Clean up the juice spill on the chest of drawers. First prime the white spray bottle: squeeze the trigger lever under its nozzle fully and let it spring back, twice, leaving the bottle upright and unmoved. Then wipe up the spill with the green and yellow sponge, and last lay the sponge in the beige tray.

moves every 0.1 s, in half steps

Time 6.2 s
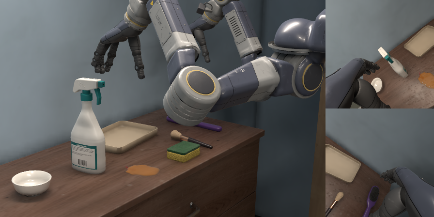C516 R523585687500600500420500560096t515488623i521606624m504606625r487607622l472604602e571599646 L474574579500600500580500440096t515512623i521394624m504394625r487393622l472396602e514570503

R504498501 L504498501
L502500511497500505500
L500502525489498512500
R502500500 L498504541481496518500
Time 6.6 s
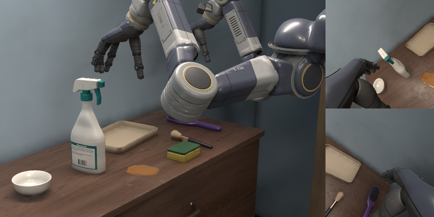C516 R523585687500600500420500560096t515488623i521606624m504606625r487607622l472604602e571599646 L473575582495600494580501441096t515512623i521394624m504394625r487393622l472396602e513568505

L496504552478494524500
L494506558475494527500
L494508558475494527500
L494508558475494527500
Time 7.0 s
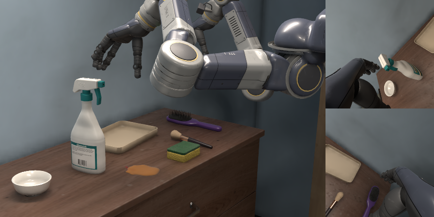C516 R522585687500600500420500560096t515488623i521606624m504606625r487607622l472604602e571599646 L470577594476594475582506444096t515512623i521394624m504394625r487393622l472396602e507559516

L494508558475494527500e472476582
L494510558475494527500e475486589
L494512558473494526500
L492510558473494526500e491466588
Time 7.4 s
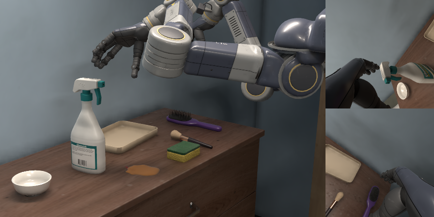C516 R522585687500600500420500560096t515488623i521606624m504606625r487607622l472604602e571599646 L468579606461581456583511446096t515512623i521394624m504394625r487393622l472396602e502554535

L492510558475494527500e497468588
L495510556475496529500e502478593
L494510558475496529500
L492510558475494527500
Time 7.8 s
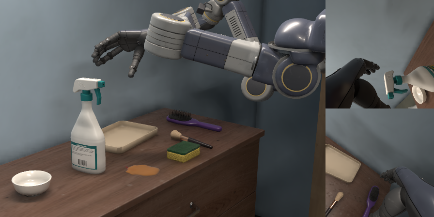C516 R523585687500600500420500560096t515488623i521606624m504606625r487607622l472604602e571599646 L465580618448560440583518447096t515512623i521394624m504394625r487393622l472396602e502548555

L491512555476494525500
L493510548478496524500
L496508536483498519500
L499504520489498510500
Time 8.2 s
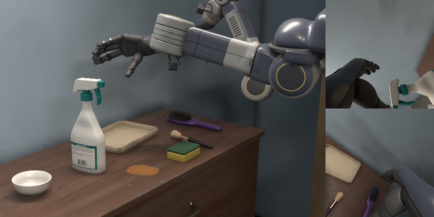C516 R523585688500600500420500560096t515488623i521606624m504606625r487607622l472604602e571599646 L463582628442542430581523446096t515512623i521394624m504394625r487393622l472396602e505550572

L501500506
L502498500500500502500
L502500499
hold
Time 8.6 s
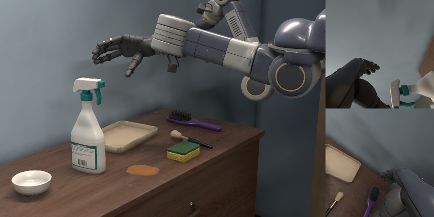C516 R523585687500600500420500560096t515488623i521606624m504606625r487607622l472604602e571599646 L463582628442541430581523446096t515512623i521394624m504394625r487393622l472396602e506551574

L496506491
L486518480
L475532465e488512472
L468540455e486512464
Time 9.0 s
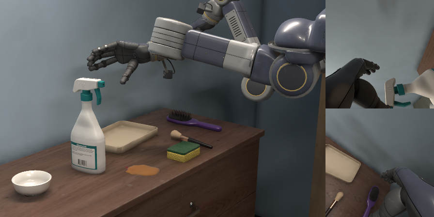C516 R523585688500600500420500560096t515488623i521606624m504606625r487607622l472604602e571599646 L458587623442541430581523446096t515512623i521394624m504394625r487393622l472396602e504552570

L464540452e487512460
L466534455
L469528460
L473522465
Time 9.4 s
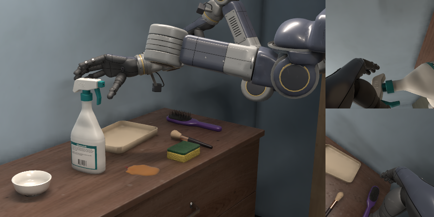C516 R522585687500600500420500560096t515488623i521606624m504606625r487607622l472604602e571599646 L451595613442541430581523446096t515512623i521394624m504394625r487393622l472396602e501555561

L480514473
L488508483
L496502491
L501500496
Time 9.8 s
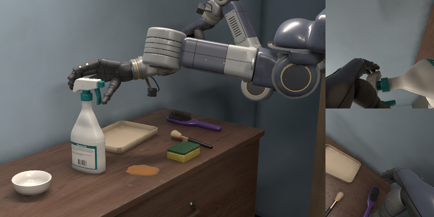C516 R522585687500600500420500560096t515488623i521606624m504606625r487607622l472604602e571599646 L448597610442541430581523446096t515512623i521394624m504394625r487393622l472396602e501556557

hold
hold
hold
hold
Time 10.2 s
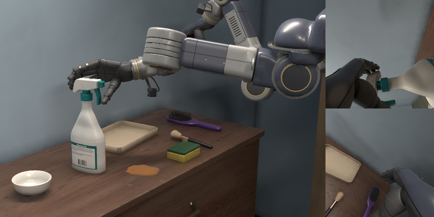C516 R522585687500600500420500560096t515488623i521606624m504606625r487607622l472604602e571599646 L448597610442541430581523446096t515512623i521394624m504394625r487393622l472396602e501556557

hold
L506496499
hold
hold
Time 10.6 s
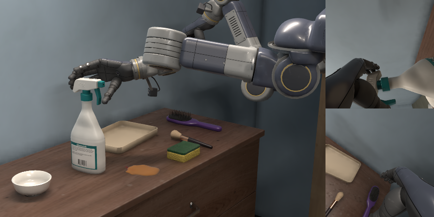C516 R523585687500600500420500560096t515488623i521606624m504606625r487607622l472604602e571599646 L448596610442541430581523446096t515512623i521394624m504394625r487393622l472396602e501556557

L502498500t500499500i500501500m500501500r500501500
Lt500491501i500509501m500509500r500509500l500507504
Lt500489501i500513501m500512500r500512500l500509505
Lt500485501i500514501m500512500r500512500l500509504
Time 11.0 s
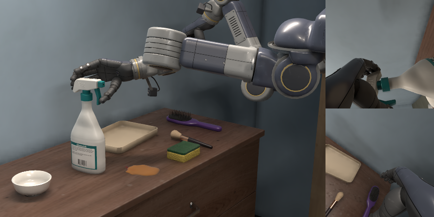C516 R522585687500600500420500560096t515488623i521606624m504606625r487607622l472604602e571599646 L448596610442541430581523446085t515503624i521404625m504403625r488403622l472403606e501556557

Lt500487500i500499500m500512500r500512500l501510504
Lt500491501i500504501m500501500r500505500l501504502
Lt501478501i499513501m500505500r500502500
Lt501464499i499522501m500509500r500504500
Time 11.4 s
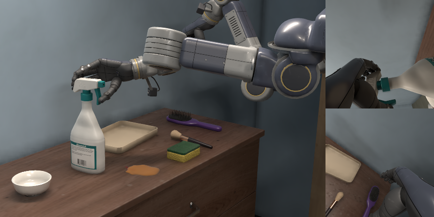C516 R522585687500600500420500560096t515488623i521606624m504606625r487607622l472604602e571599646 L448596610442541430581523446080t516500625i521405625m504405625r487407621l473409609e501556557

Lt501460497i499522501m500511500r501505500
Li500523500m501512499r501506500l499500500
L504496499t497469495i500523499m501513499r501508500
Lm501512499
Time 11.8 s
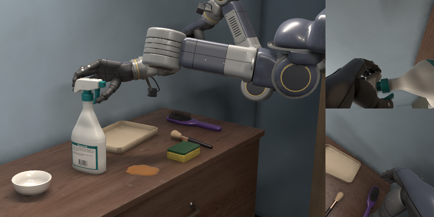C516 R522585687500600500420500560096t515488623i521606624m504606625r487607622l472604602e571599646 L448597610442541430581523446070t518494625i522409626m504408625r487410621l473411609e501556557

Lr501507500
hold
Lt496466495i499519500m501509500r501507500
hold
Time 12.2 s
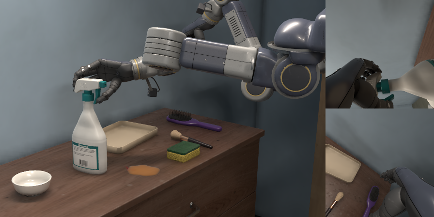C516 R522585687500600500420500560096t515488623i521606624m504606625r487607622l472604602e571599646 L448597610442541430581524446070t518495625i522410626m504409625r487411621l472411609e501556557

L504496501
hold
L504496501
Lt495466495i498518499
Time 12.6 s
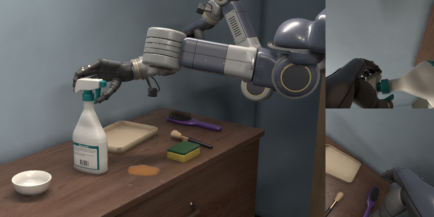C516 R522585687500600500420500560096t515488623i521606624m504606625r487607622l472604602e571599646 L448597610442541430581523446070t517495625i522410626m504409625r487411621l472411609e501556557

hold
Lt496476498i499512500m501506500r501504500l500499500
Lt499493500i500503500m500502500r500501500
Lt501501500i501499500m500499500r500499500
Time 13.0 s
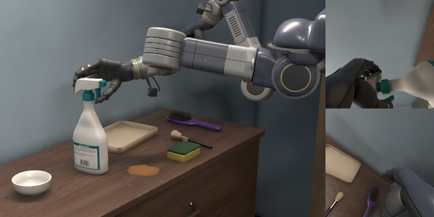C516 R522585687500600500420500560096t515488623i521606624m504606625r487607622l472604602e571599646 L448596610442541430581523446075t516499625i522410626m504408626r487410621l472411609e501556557

Lt501501500i500497500m500498500r500498500l500498499
Lt502497501i500497500m500497500r500497500l500497499
Lt502496501i499497500m500496500r500495500l500495498
Lt501506500i499492500m500488500r500487500l500488495
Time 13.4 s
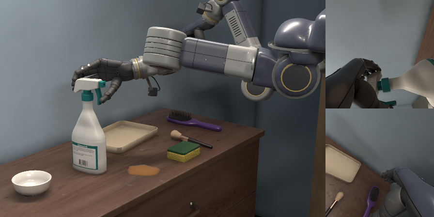C516 R523585687500600500420500560096t515488623i521606624m504606625r487607622l472604602e571599646 L448596610442541430581523446085t516504624i522404625m504403626r487405621l472407608e501556557

Lt500509499i498491499m500488500r500489500l500489495
Lt500509498i499493499m500492500
Lt499504499i499497499r500496500l499495497
Lt499500500
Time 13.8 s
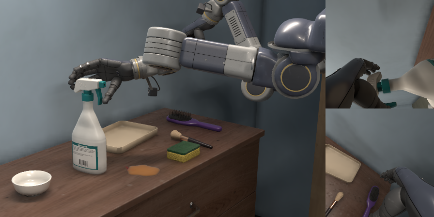C516 R522585687500600500420500560096t515488623i521606624m504606625r487607622l472604602e571599646 L448596610442541430581523446096t516513623i521395624m504393626r487394621l472396602e501556557

hold
Lm500501500
hold
hold
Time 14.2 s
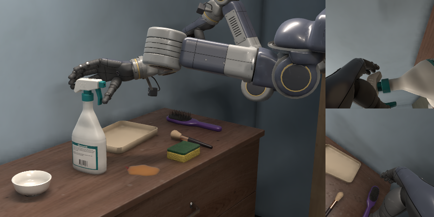C516 R522585687500600500420500560096t515488623i521606624m504606625r487607622l472604602e571599646 L448596610442541430581523446096t515512623i521394624m504394626r487393621l472396602e501556557

hold
hold
hold
L502498499
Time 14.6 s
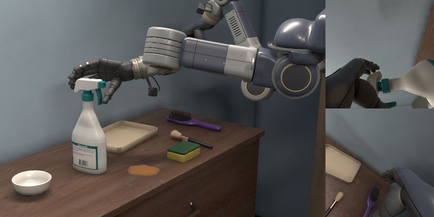C516 R522585687500600500420500560096t515488623i521606624m504606625r487607622l472604602e571599646 L448596610442541430581523446096t515512623i521394624m504394626r487393621l472396602e501556557

hold
hold
Li500501500r500501500
Lt500491501i500509501m500509499r500510500l501507504
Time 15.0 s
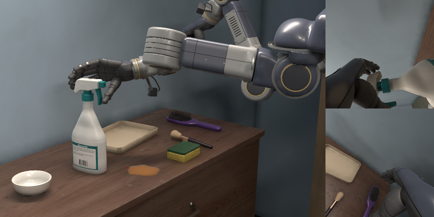C516 R522585687500600500420500560096t515488623i521606624m504606625r487607622l472604602e571599646 L448596610442541430581523446096t515512623i521396625m504394626r487394622l472396602e501556557

Lt500489501i500513501m500512500r500512500l501509505
Lt500487501i500514501m500511500r500512500
Lt500499500i500512500m500512500r500512500l500508504
Lt500496501i500501500m500499500r500506500l500506502
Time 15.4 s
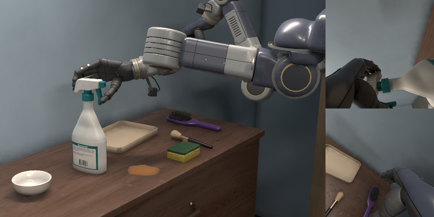C516 R522585687500600500420500560096t515488623i521606624m504606625r487607622l472604602e571599646 L448596610442541430581523446084t515506624i521408625m504408625r487410622l472407608e501556557

Lt500480502i500506501m500501500l500503501
Lt501463500i500512501m500503500r501502500
Lt502457497i500520500m500510499r501505500
Lt501463497i499521500m500511499r501506500
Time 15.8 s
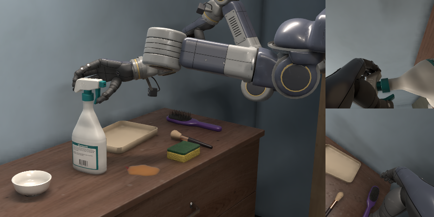C516 R522585687500600500420500560096t515488623i521606624m504606625r487607622l472604602e571599646 L448597610442541430581523446071t519493625i521408625m504408625r487409621l472408608e501556557

Lt498468495i499523499m500513499r501508500l500502501
Lt496468495i499523499l500503501
Li500523499m501512499r501508500
Li500521499
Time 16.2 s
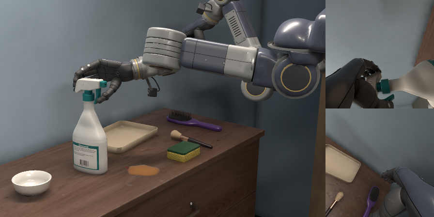C516 R522585687500600500420500560096t515488623i521606624m504606625r487607622l472604602e571599646 L448596610442541430581524446070t518495625i521410626m504410625r487412621l472411609e501556557

hold
L504498501500500498500t495466495m501510499
hold
hold
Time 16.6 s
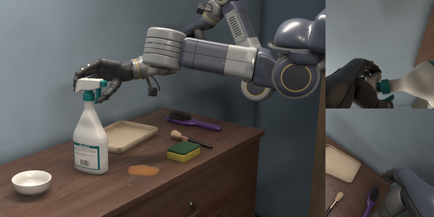C516 R522585687500600500420500560096t515488623i521606624m504606625r487607622l472604602e571599646 L448596610442541430581524446070t518495625i521411625m504410625r487412621l472411609e501556557

Lt497467495i499519499m500509499
Lt497484500i500509501m500504500r500503500
Lt501500500i500499500m500499500r500499500
Lt501501500i500498500m500498500r500498500l500498500
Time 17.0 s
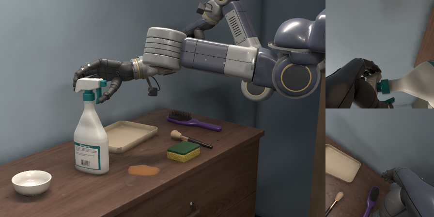C516 R523585687500600500420500560096t515488623i521606624m504606625r487607622l472604602e571599646 L448596610442541430581523446079t515502624i521408626m504408625r487410621l472411609e501556557

L502498500t501500501i500498500m500498500r500498500
Lt503497501i500498500m500497500r500497500l500496499
R502500500 Lt503501501i500492500m500492500r500493500l500489495
Lt503506499i499490499m500486499r500483500l500489495
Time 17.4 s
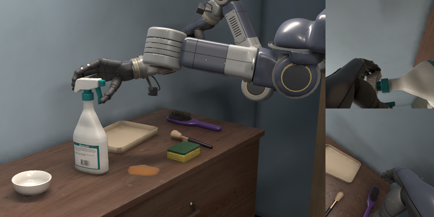C516 R523585687500600500420500560096t515488623i521606624m504606625r487607622l472604602e571599646 L448596610442542430581523446090t516507624i521401626m504402625r487404622l472403606e501556557

Lt501508498m500489500r500487500l500491495
Lt500506498i500495499l500494497
Lm500499500l500497498
Lt499501499m500501500l500499500
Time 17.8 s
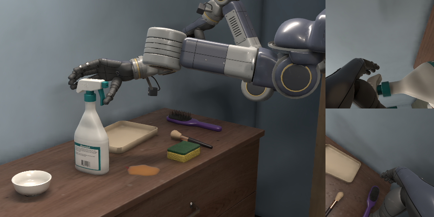C516 R523585687500600500420500560096t515488623i521606624m504606625r487607622l472604602e571599646 L448596610442542430581523446096t517515622i521394624m504393625r487393622l472396602e501556557

Lt499499500l500499500
Lt500498500
Lt501496501
Lt502495502
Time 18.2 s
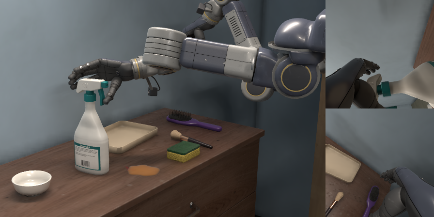C516 R523585687500600500420500560096t515488623i521606624m504606625r487607622l472604602e571599646 L448596610442541430581523446096t517513622i521394624m504394625r487393622l472397603e501556557

Lt502494502
Lt502494502
L502498500t499495501
hold
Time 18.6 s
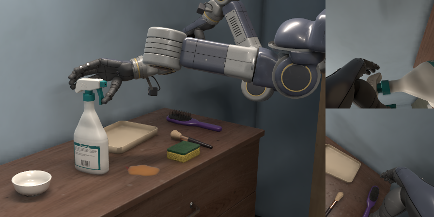C516 R523585687500600500420500560096t515488623i521606624m504606625r487607622l472604602e571599646 L448596610442541430581523446096t517510623i521394624m504394625r487393622l472397603e501556557

hold
Lt499498500
Lt499499500
hold
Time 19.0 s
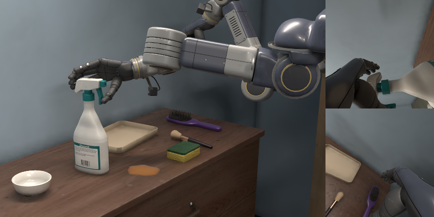C516 R523585687500600500420500560096t515488623i521606624m504606625r487607622l472604602e571599646 L448596610442542430581523446096t516509623i521394624m504394625r487393622l472397603e501556557

hold
hold
hold
hold
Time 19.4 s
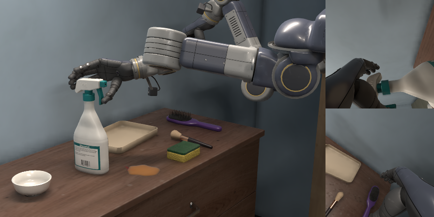C516 R523585687500600500420500560096t515488623i521606624m504606625r487607622l472604602e571599646 L448596610442541430581523446096t516510623i521394624m504394625r487393622l472397603e501556557

Lt499498500
hold
hold
hold
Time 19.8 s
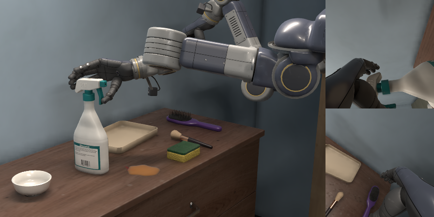C516 R523585687500600500420500560096t515488623i521606624m504606625r487607622l472604602e571599646 L448596610442541430581523446096t515509623i521394624m504394625r487393622l472397603e501556557

hold
hold
hold
hold
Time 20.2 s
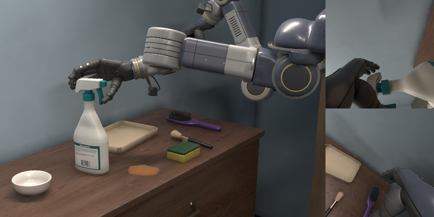C516 R523585687500600500420500560096t515488623i521606624m504606625r487607622l472604602e571599646 L448596610442541430581523446096t515509622i521394624m504394625r487393622l472397603e501556557

hold
hold
hold
hold
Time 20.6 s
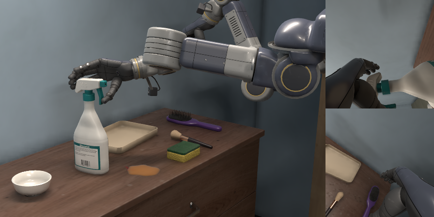C516 R523585687500600500420500560096t515488623i521606624m504606625r487607622l472604602e571599646 L448596610442541430581523446096t515509622i521394624m504394625r487393622l472397603e501556557

hold
hold
hold
hold
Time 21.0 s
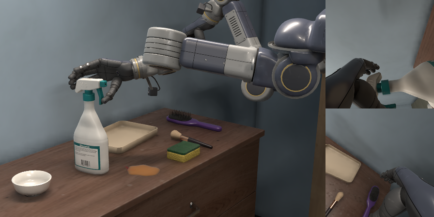C516 R523585687500600500420500560096t515488623i521606624m504606625r487607622l472604602e571599646 L448596610442541430581523446096t515509622i521394624m504394625r487393622l472397603e501556557

hold
hold
hold
hold
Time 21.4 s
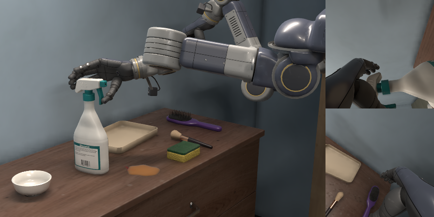C516 R523585687500600500420500560096t515488623i521606624m504606625r487607622l472604602e571599646 L448596610442541430581523446096t515509622i521394624m504394625r487393622l472397603e501556557

hold
hold
hold
L509494506
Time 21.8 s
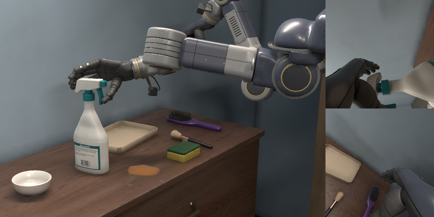C516 R523585687500600500420500560096t515488623i521606624m504606625r487607622l472604602e571599646 L448596610442541430581523447096t515509622i521394624m504394625r487393622l472397603e501556557

L517488516
L529478532
L542466549e511486548
L557472555505500495500t500500501e513486550
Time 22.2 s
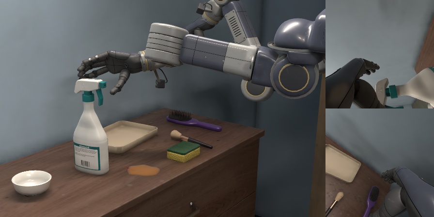C516 R522585687500600500420500560096t515488623i521606624m504606625r487607622l472604602e571599646 L455591618442542430581523446096t515508623i521394624m504394625r487393621l472397603e502555563

L571490548513502487500t500503501e508500535
L574510534521504480500t500504500e502512517
L569526523524506477500e498518501
L566534516524506475500
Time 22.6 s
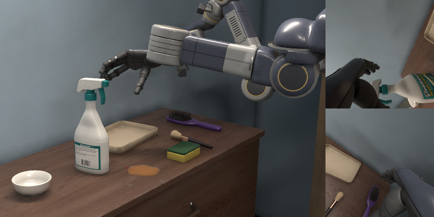C516 R523585687500600500420500560096t515488623i521606624m504606625r487607622l472604602e571599646 L471595626448561440582519447096t515512623i521394624m504394625r487393621l472397603e503556567

L565538513525504473500
L564538515525504473500
L564536515526504475500
L564536515526504475500
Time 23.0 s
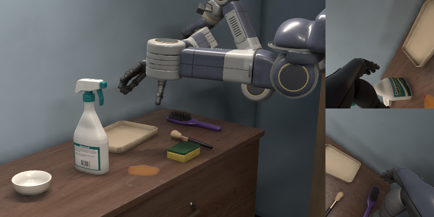C516 R523585688500600500420500560096t515488623i521606624m504606625r487607622l472604602e571599646 L485605630460580456584513447096t515512623i521394624m504394625r487393621l472397603e501564565

L565536513525506473500e498538491
L565538513525506473500e497540485
L564538515526504475500e499542487
L564538515526504475500
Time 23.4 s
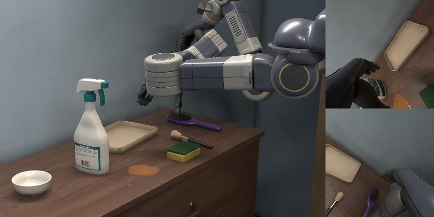C516 R523586687500600500420500560096t515488623i521606624m504606625r487607622l472604602e571599646 L500614634475594475584507446096t515512623i521394624m504394625r487393621l472397603e501572562

L564538515525506473500
L563538513525506473500
L563540513524506475500
L555536511522504478500
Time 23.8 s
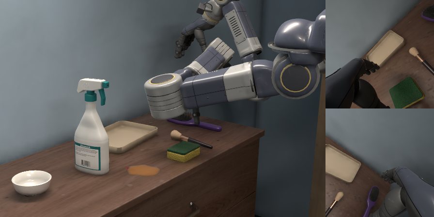C516 R523585687500600500420500560096t515488623i521606624m504606625r487607622l472604602e571599646 L514623638494600494582502443096t515512623i521394624m504394625r487393621l472397603e502585558

L543526510518502484500
L527514507511502490500
hold
L502500499
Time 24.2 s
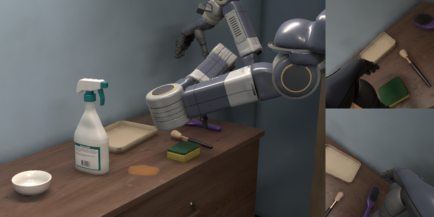C516 R523585687500600500420500560096t515488623i521606624m504606625r487607622l472604602e571599646 L518626640500600500581500442096t515512623i521394624m504394625r487393621l472397603e503590556

hold
hold
hold
L502500500
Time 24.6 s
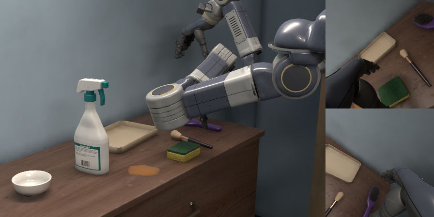C516 R523585687500600500420500560096t515488623i521606624m504606625r487607622l472604602e571599646 L518626639500600500581500442096t515512623i521394624m504394625r487393621l472397603e503590556

L500502500
Le499494498
hold
L502498499
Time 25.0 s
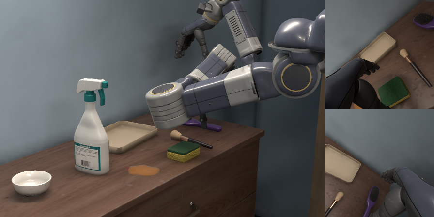C516 R523585687500600500420500560096t515488623i521606624m504606625r487607622l472604602e571599646 L518626639500600500581500442096t515512623i521394624m504394625r487393621l472397603e503590556

hold
hold
hold
hold
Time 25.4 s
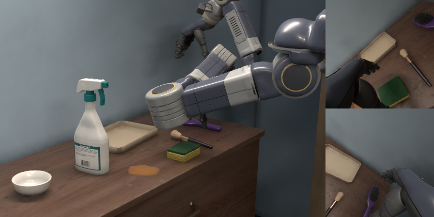C516 R523585687500600500420500560096t515488623i521606624m504606625r487607622l472604602e571599646 L518626639500600500581500442096t515512623i521394624m504394625r487393621l472397603e503590556

hold
L500518498t500492501i500505501m500505500r500505500l500504502
L497542497
L495560497t500493501i500506501m500505500r500505500l500504502
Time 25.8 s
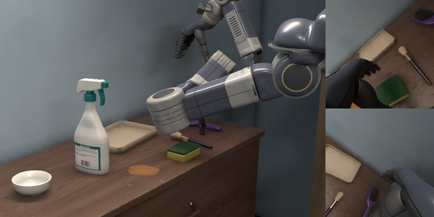C516 R523585687500600500420500560096t515488623i521606624m504606625r487607622l472604602e571599646 L517632639500600500581500442091t515505624i521399625m504398625r487398622l473402606e504592554

L495566497m500501500r500505500e509528480
L497564495t500494501i500504500m500502500e508524483
L500554498t500499500i500502500m500504500
L502536499t500501500
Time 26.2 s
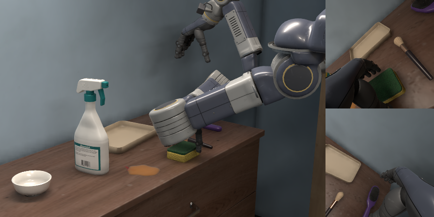C516 R523585687500600500420500560096t515488623i521606624m504606625r487607622l472604602e571599646 L516645639500600500581500442084t515501625i521403625m504401625r487402622l473404606e506598551

L502518500m500502500
L502508500
hold
hold
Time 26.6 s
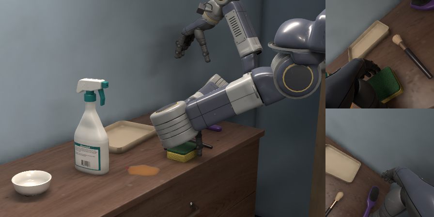C516 R523585687500600500420500560096t515488623i521606624m504606625r487607622l472604602e571599646 L516647639500600500581500442086t515504624i521403625m504403625r487402622l473404606e507600551

hold
Lt500491500i500508500m500509500r500509500l499508503
Lt500488500i500512500m500512500r500512500l499512503
Lt500489500i500511500m500512500r500512500l500511502
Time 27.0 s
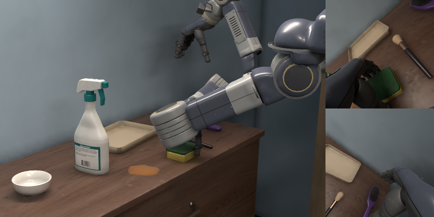C516 R523585687500600500420500560096t515488623i521606624m504606625r487607622l472604602e571599646 L516647639500600500581500442068t515495624i521412626m504412625r487411622l473415610e507600551

Lt500494500i500504500m500506500r500506500l500500499
Lt500495500i500502500m500501500r500506500l500500498
Lt501489500i500505500m500503500r500505500l500501499
Lt501482499i500509500m500505500
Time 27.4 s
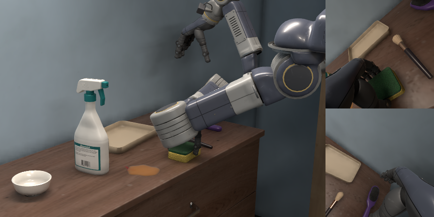C516 R523585687500600500420500560096t515488623i521606624m504606625r487607622l472604602e571599646 L516647639500600500581500442057t516488625i521416626m504416625r487418622l473417609e507600551

Lt501483498i500510499m500506499r500504500l500503500
L502490499t500484497i500510499m500507499r500506500l500504500
L502476499t500488498i500509499m500507499r500508500l500506500
L491464496500504500500t500493499i500507500m500506500r500508500l500506500
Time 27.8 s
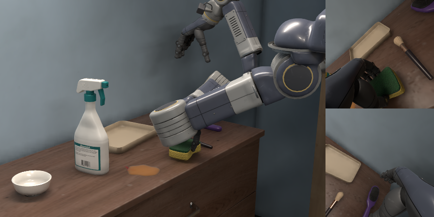C516 R523585687500600500420500560096t515488623i521606624m504606625r487607622l472604602e571599646 L516644639500600500581500441043t516480624i521423625m504422625r487423622l473422609e506599551

L470458489500510500500t499496500i500505500l500505500e489472471
L446466477500518498500t499498500i500503500r501505500e489468444
L425484470500524498500r501505500l500503500e494474421
L412496464500526500500t499497500e503480420
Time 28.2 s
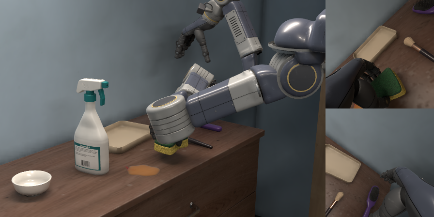C516 R523585687500600500420500560096t515488623i521606624m504606625r487607622l472604602e571599646 L503638633501600500572500430045t516484624i521423625m504424625r488426622l473427609e504593540

L408498464500528500500t499497500i500502500e507480428
L410498464502528500500r500503499e508480440
L412498464501528502500t500496499m500501500
L421498469500524502500
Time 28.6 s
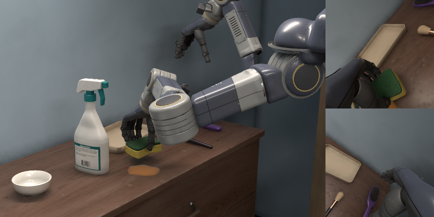C516 R523585687500600500420500560096t515488623i521606624m504606625r487607622l472604602e572599646 L483639625500600500556500417048t516487625i521423626m504424625r488427622l473428609e506588526

L440496477500520500500
L464498485502512500500t499495500i500501500
L487500493
L500498498500502502500
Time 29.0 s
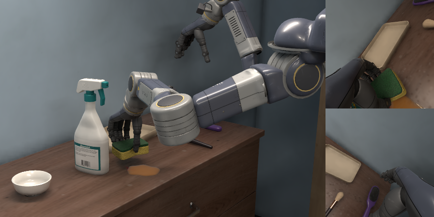C516 R522585687500600500420500560096t515488623i521606624m504606625r487607622l472604602e572599646 L475638623501600501549501413050t516488625i521422626m504424625r487427622l473428609e507588523

hold
hold
hold
L502514500
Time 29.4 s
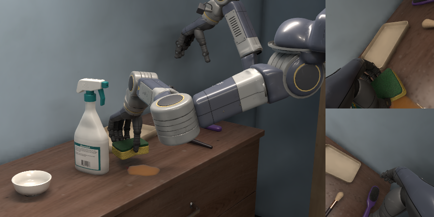C516 R522585687500600500420500560096t515488623i521606624m504606625r487607622l472604602e572599646 L475639623500600501549501413050t516488625i521422626m504424625r487427622l473428609e507588523

L502530500e501510506
L504536501
L504532499
L509526490
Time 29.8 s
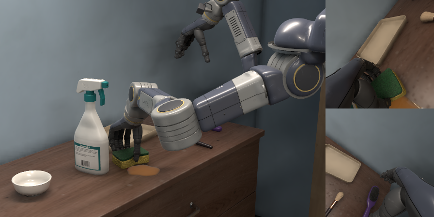C516 R522585687500600500420500560096t515488623i521606624m504606625r487607622l472604602e571599646 L476646623500600501549500413050t516488625i521422626m504424625r487427622l473428609e508591523

L514518477
L521508466
L526504459
L529502456e520500461
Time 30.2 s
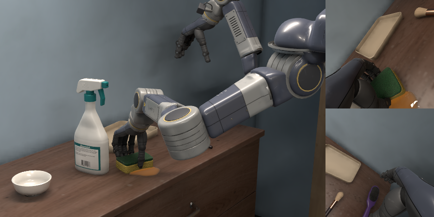C516 R523585687500600500420500560096t515488623i521606624m504606625r487607622l472604602e571599646 L480648615500600501549501413049t516487625i521422626m504424625r487427622l473428609e511593517

L529502456
L527502455
L527502457
L527502455
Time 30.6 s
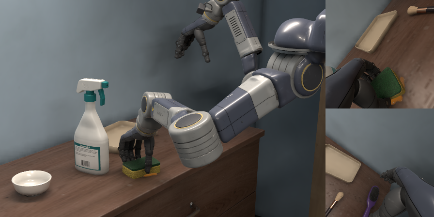C516 R523585687500600500420500560096t515488623i521606624m504606625r487607622l472604602e571599646 L485648606500600501549501413049t516487625i521422626m504424625r487427622l473428609e517594508

L529502458
L534502469e521496474
L540502487
L537500509
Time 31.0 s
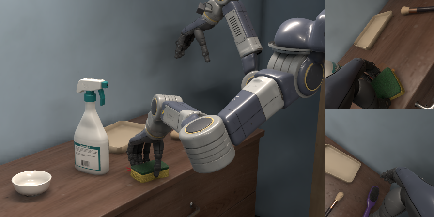C516 R523585687500600500420500560096t515488623i521606624m504606625r487607622l472604602e572599646 L492648601499600501549501413049t515487625i521422626m504424625r487427622l473428609e522594501

L528502529
L509502541
L489500545
L479500546
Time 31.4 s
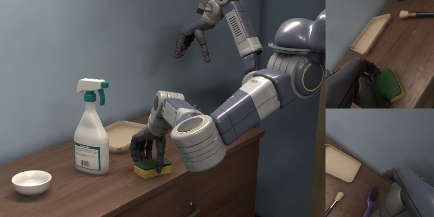C516 R523585687500600500420500560096t515488623i521606624m504606625r487607622l472604602e572599646 L492648609500600500549500413050t515488625i521423626m504424625r487428622l473428609e518595507

L477500546
L477500544
L477500544e472494547
L479500546e472492547
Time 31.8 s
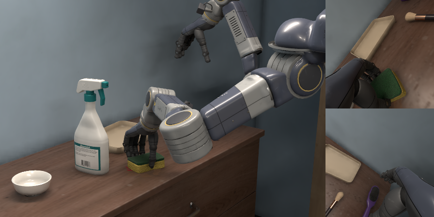C516 R523585687500600500420500560096t515488623i521606624m504606625r487607622l472604602e572599646 L486648618500600500549500413050t515488625i521423626m504424625r487428622l473428609e512595517

L479496544
L484478533
L491456522
L490434524
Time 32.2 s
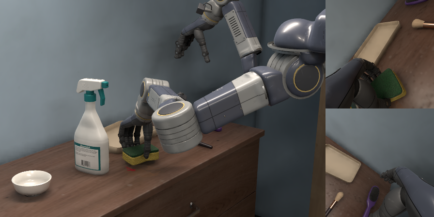C516 R522585687500600500420500560096t515488623i521606624m504606625r487607622l472604602e571599646 L483642625500600500549500413050t515488625i521422626m504424625r487428622l473428609e508592523

L485424538e474458541
L473440561e470458567
L462464583e473468588
L455484594
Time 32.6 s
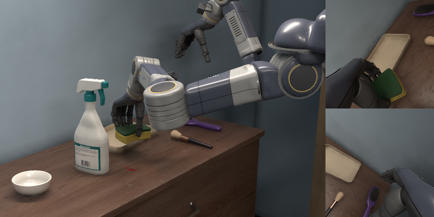C516 R523585687500600500420500560096t515488623i521606624m504606625r487607622l472604602e571599646 L475631640500600500549500413050t515488625i521422626m504424625r487428622l473428609e502584537

L454494598
L454498598
L458498591
L474498556
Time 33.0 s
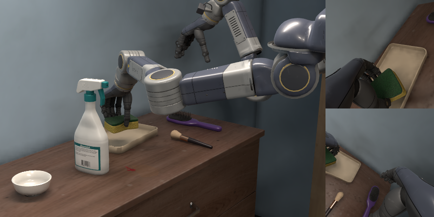C516 R522585688500600500420500560096t515488623i521606624m504606625r487607622l472604602e571599646 L466631660501600500549500413050t515488625i521422626m504424625r487428622l473428609e502582560

hold
hold
hold
hold
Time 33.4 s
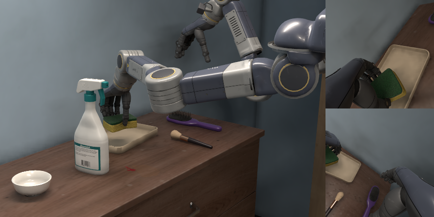C516 R523585687500600500420500560096t515488623i521606624m504606625r487607622l472604602e571599646 L465631660500600501549500413050t515488625i521422626m504424625r487428622l473428609e502582563

hold
L500514510e502496519
L495528519e507504532
L493538527
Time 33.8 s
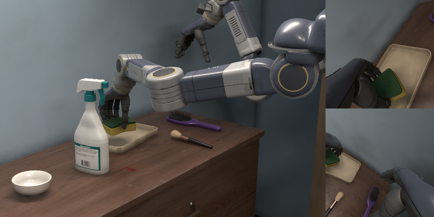C516 R523585687500600500420500560096t515488623i521606624m504606625r487607622l472604602e571599646 L464635663500600501549500413050t515488625i521422626m504424625r487428622l473428609e503582565

L493548529
L497546520
L500540508
L502526500
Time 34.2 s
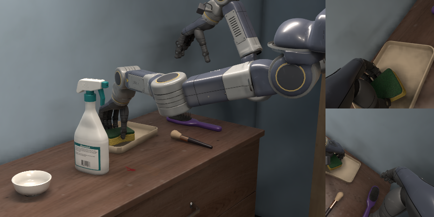C516 R523585688500600500420500560096t515488623i521606624m504606625r487607622l472604602e571599646 L463645667500600500549500413050t515488625i521422626m504424625r487428622l473428609e506587572

L502516499
L502506499
hold
hold
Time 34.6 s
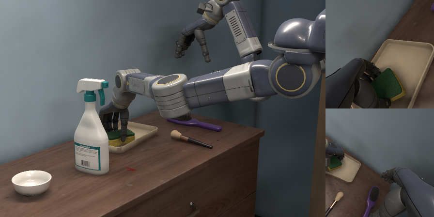C516 R523585687500600500420500560096t515488623i521606624m504606625r487607622l472604602e571599646 L463646667500600501549501413050t515488625i521422626m504424625r487428622l473428609e506588572

Lt500496500i500500499m500499500r500499500l500498501
Lt500504500i500493500m500491500r500490501l499490501
Lt500512500i500485500m500483500r500480500l500482499
Lt499513500i500484500m500483500r500480500l500481497
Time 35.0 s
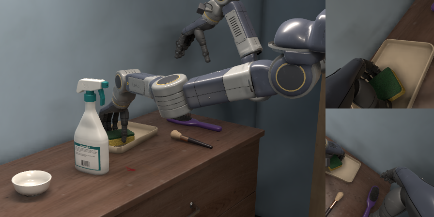C516 R523585687500600500420500560096t515488623i521606624m504606625r487607622l472604602e571599646 L463647667500600500549500413069t515496625i521411626m504412625r487413623l472414609e506588572

Lt499512499m500488500r500485499l501488497
Lt500505500
Lt500501500r500498499l500497499
hold
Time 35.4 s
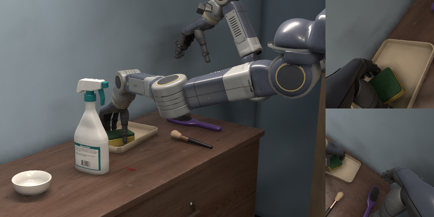C516 R523585687500600500420500560096t515488623i521606624m504606625r487607622l472604602e571599646 L463647667500600501549500413084t515503625i521404625m504404625r487403622l473404607e506588572

L502488499l499498499
L502474499
L502458499
L505444497
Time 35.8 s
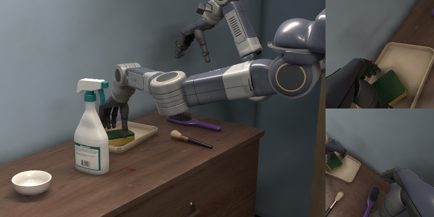C516 R523585687500600500420500560096t515488623i521606624m504606625r487607622l472604602e571599646 L463640667500600501549501413084t515503625i521404625m504404625r487403621l473406607e506586571

L511434490e486464488
L519430482
L527430472
L533430467
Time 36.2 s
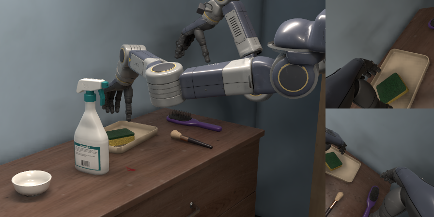C516 R523585687500600500420500560096t515488623i521606624m504606625r487607622l472604602e571599646 L467625663500600501549501413084t515503625i521404625m504404625r487403621l473406608e502579565

L532438469
L526452475
L516470485
L508488494498500500500
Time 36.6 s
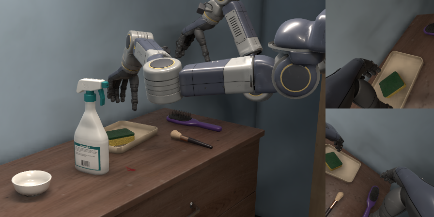C516 R523585687500600500420500560096t515488623i521606624m504606625r487607622l472604602e571599646 L471616658500600501549501413084t515503625i521404625m504404625r487403621l473406608e500575558

L504498499
hold
hold
hold
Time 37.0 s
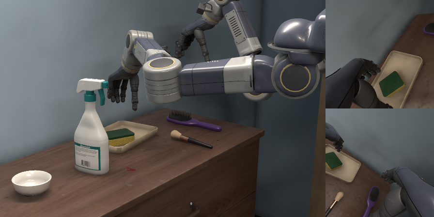C516 R523585687500600500420500560096t515488623i521606624m504606625r487607622l472604602e571599646 L471617658500600500549500413084t515503625i521404625m504404625r487403621l473406608e500575559

hold
hold
hold
hold
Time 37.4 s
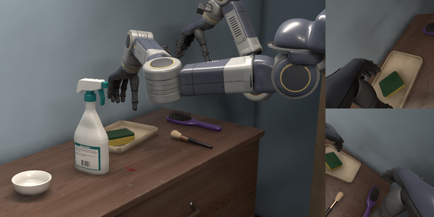C516 R523585687500600500420500560096t515488623i521606624m504606625r487607622l472604602e571599646 L471617658500600500549500413084t515503625i521404625m504404625r487403621l473406608e500575559

hold
hold
hold
hold
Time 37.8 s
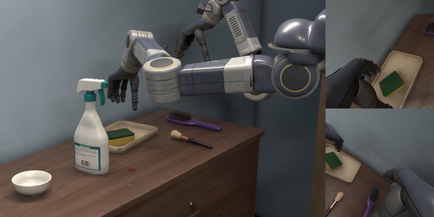C516 R523585687500600500420500560096t515488623i521606624m504606625r487607622l472604602e571599646 L471617658500600500549500413084t515503625i521404625m504404625r487403621l473406608e500575559

hold
hold
hold
hold
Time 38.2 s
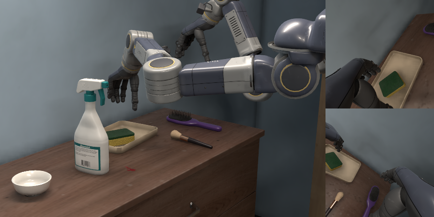C516 R523585687500600500420500560096t515488623i521606624m504606625r487607622l472604602e571599646 L471617658500600500549500413084t515503625i521404625m504404625r487403621l473406608e500575559

done
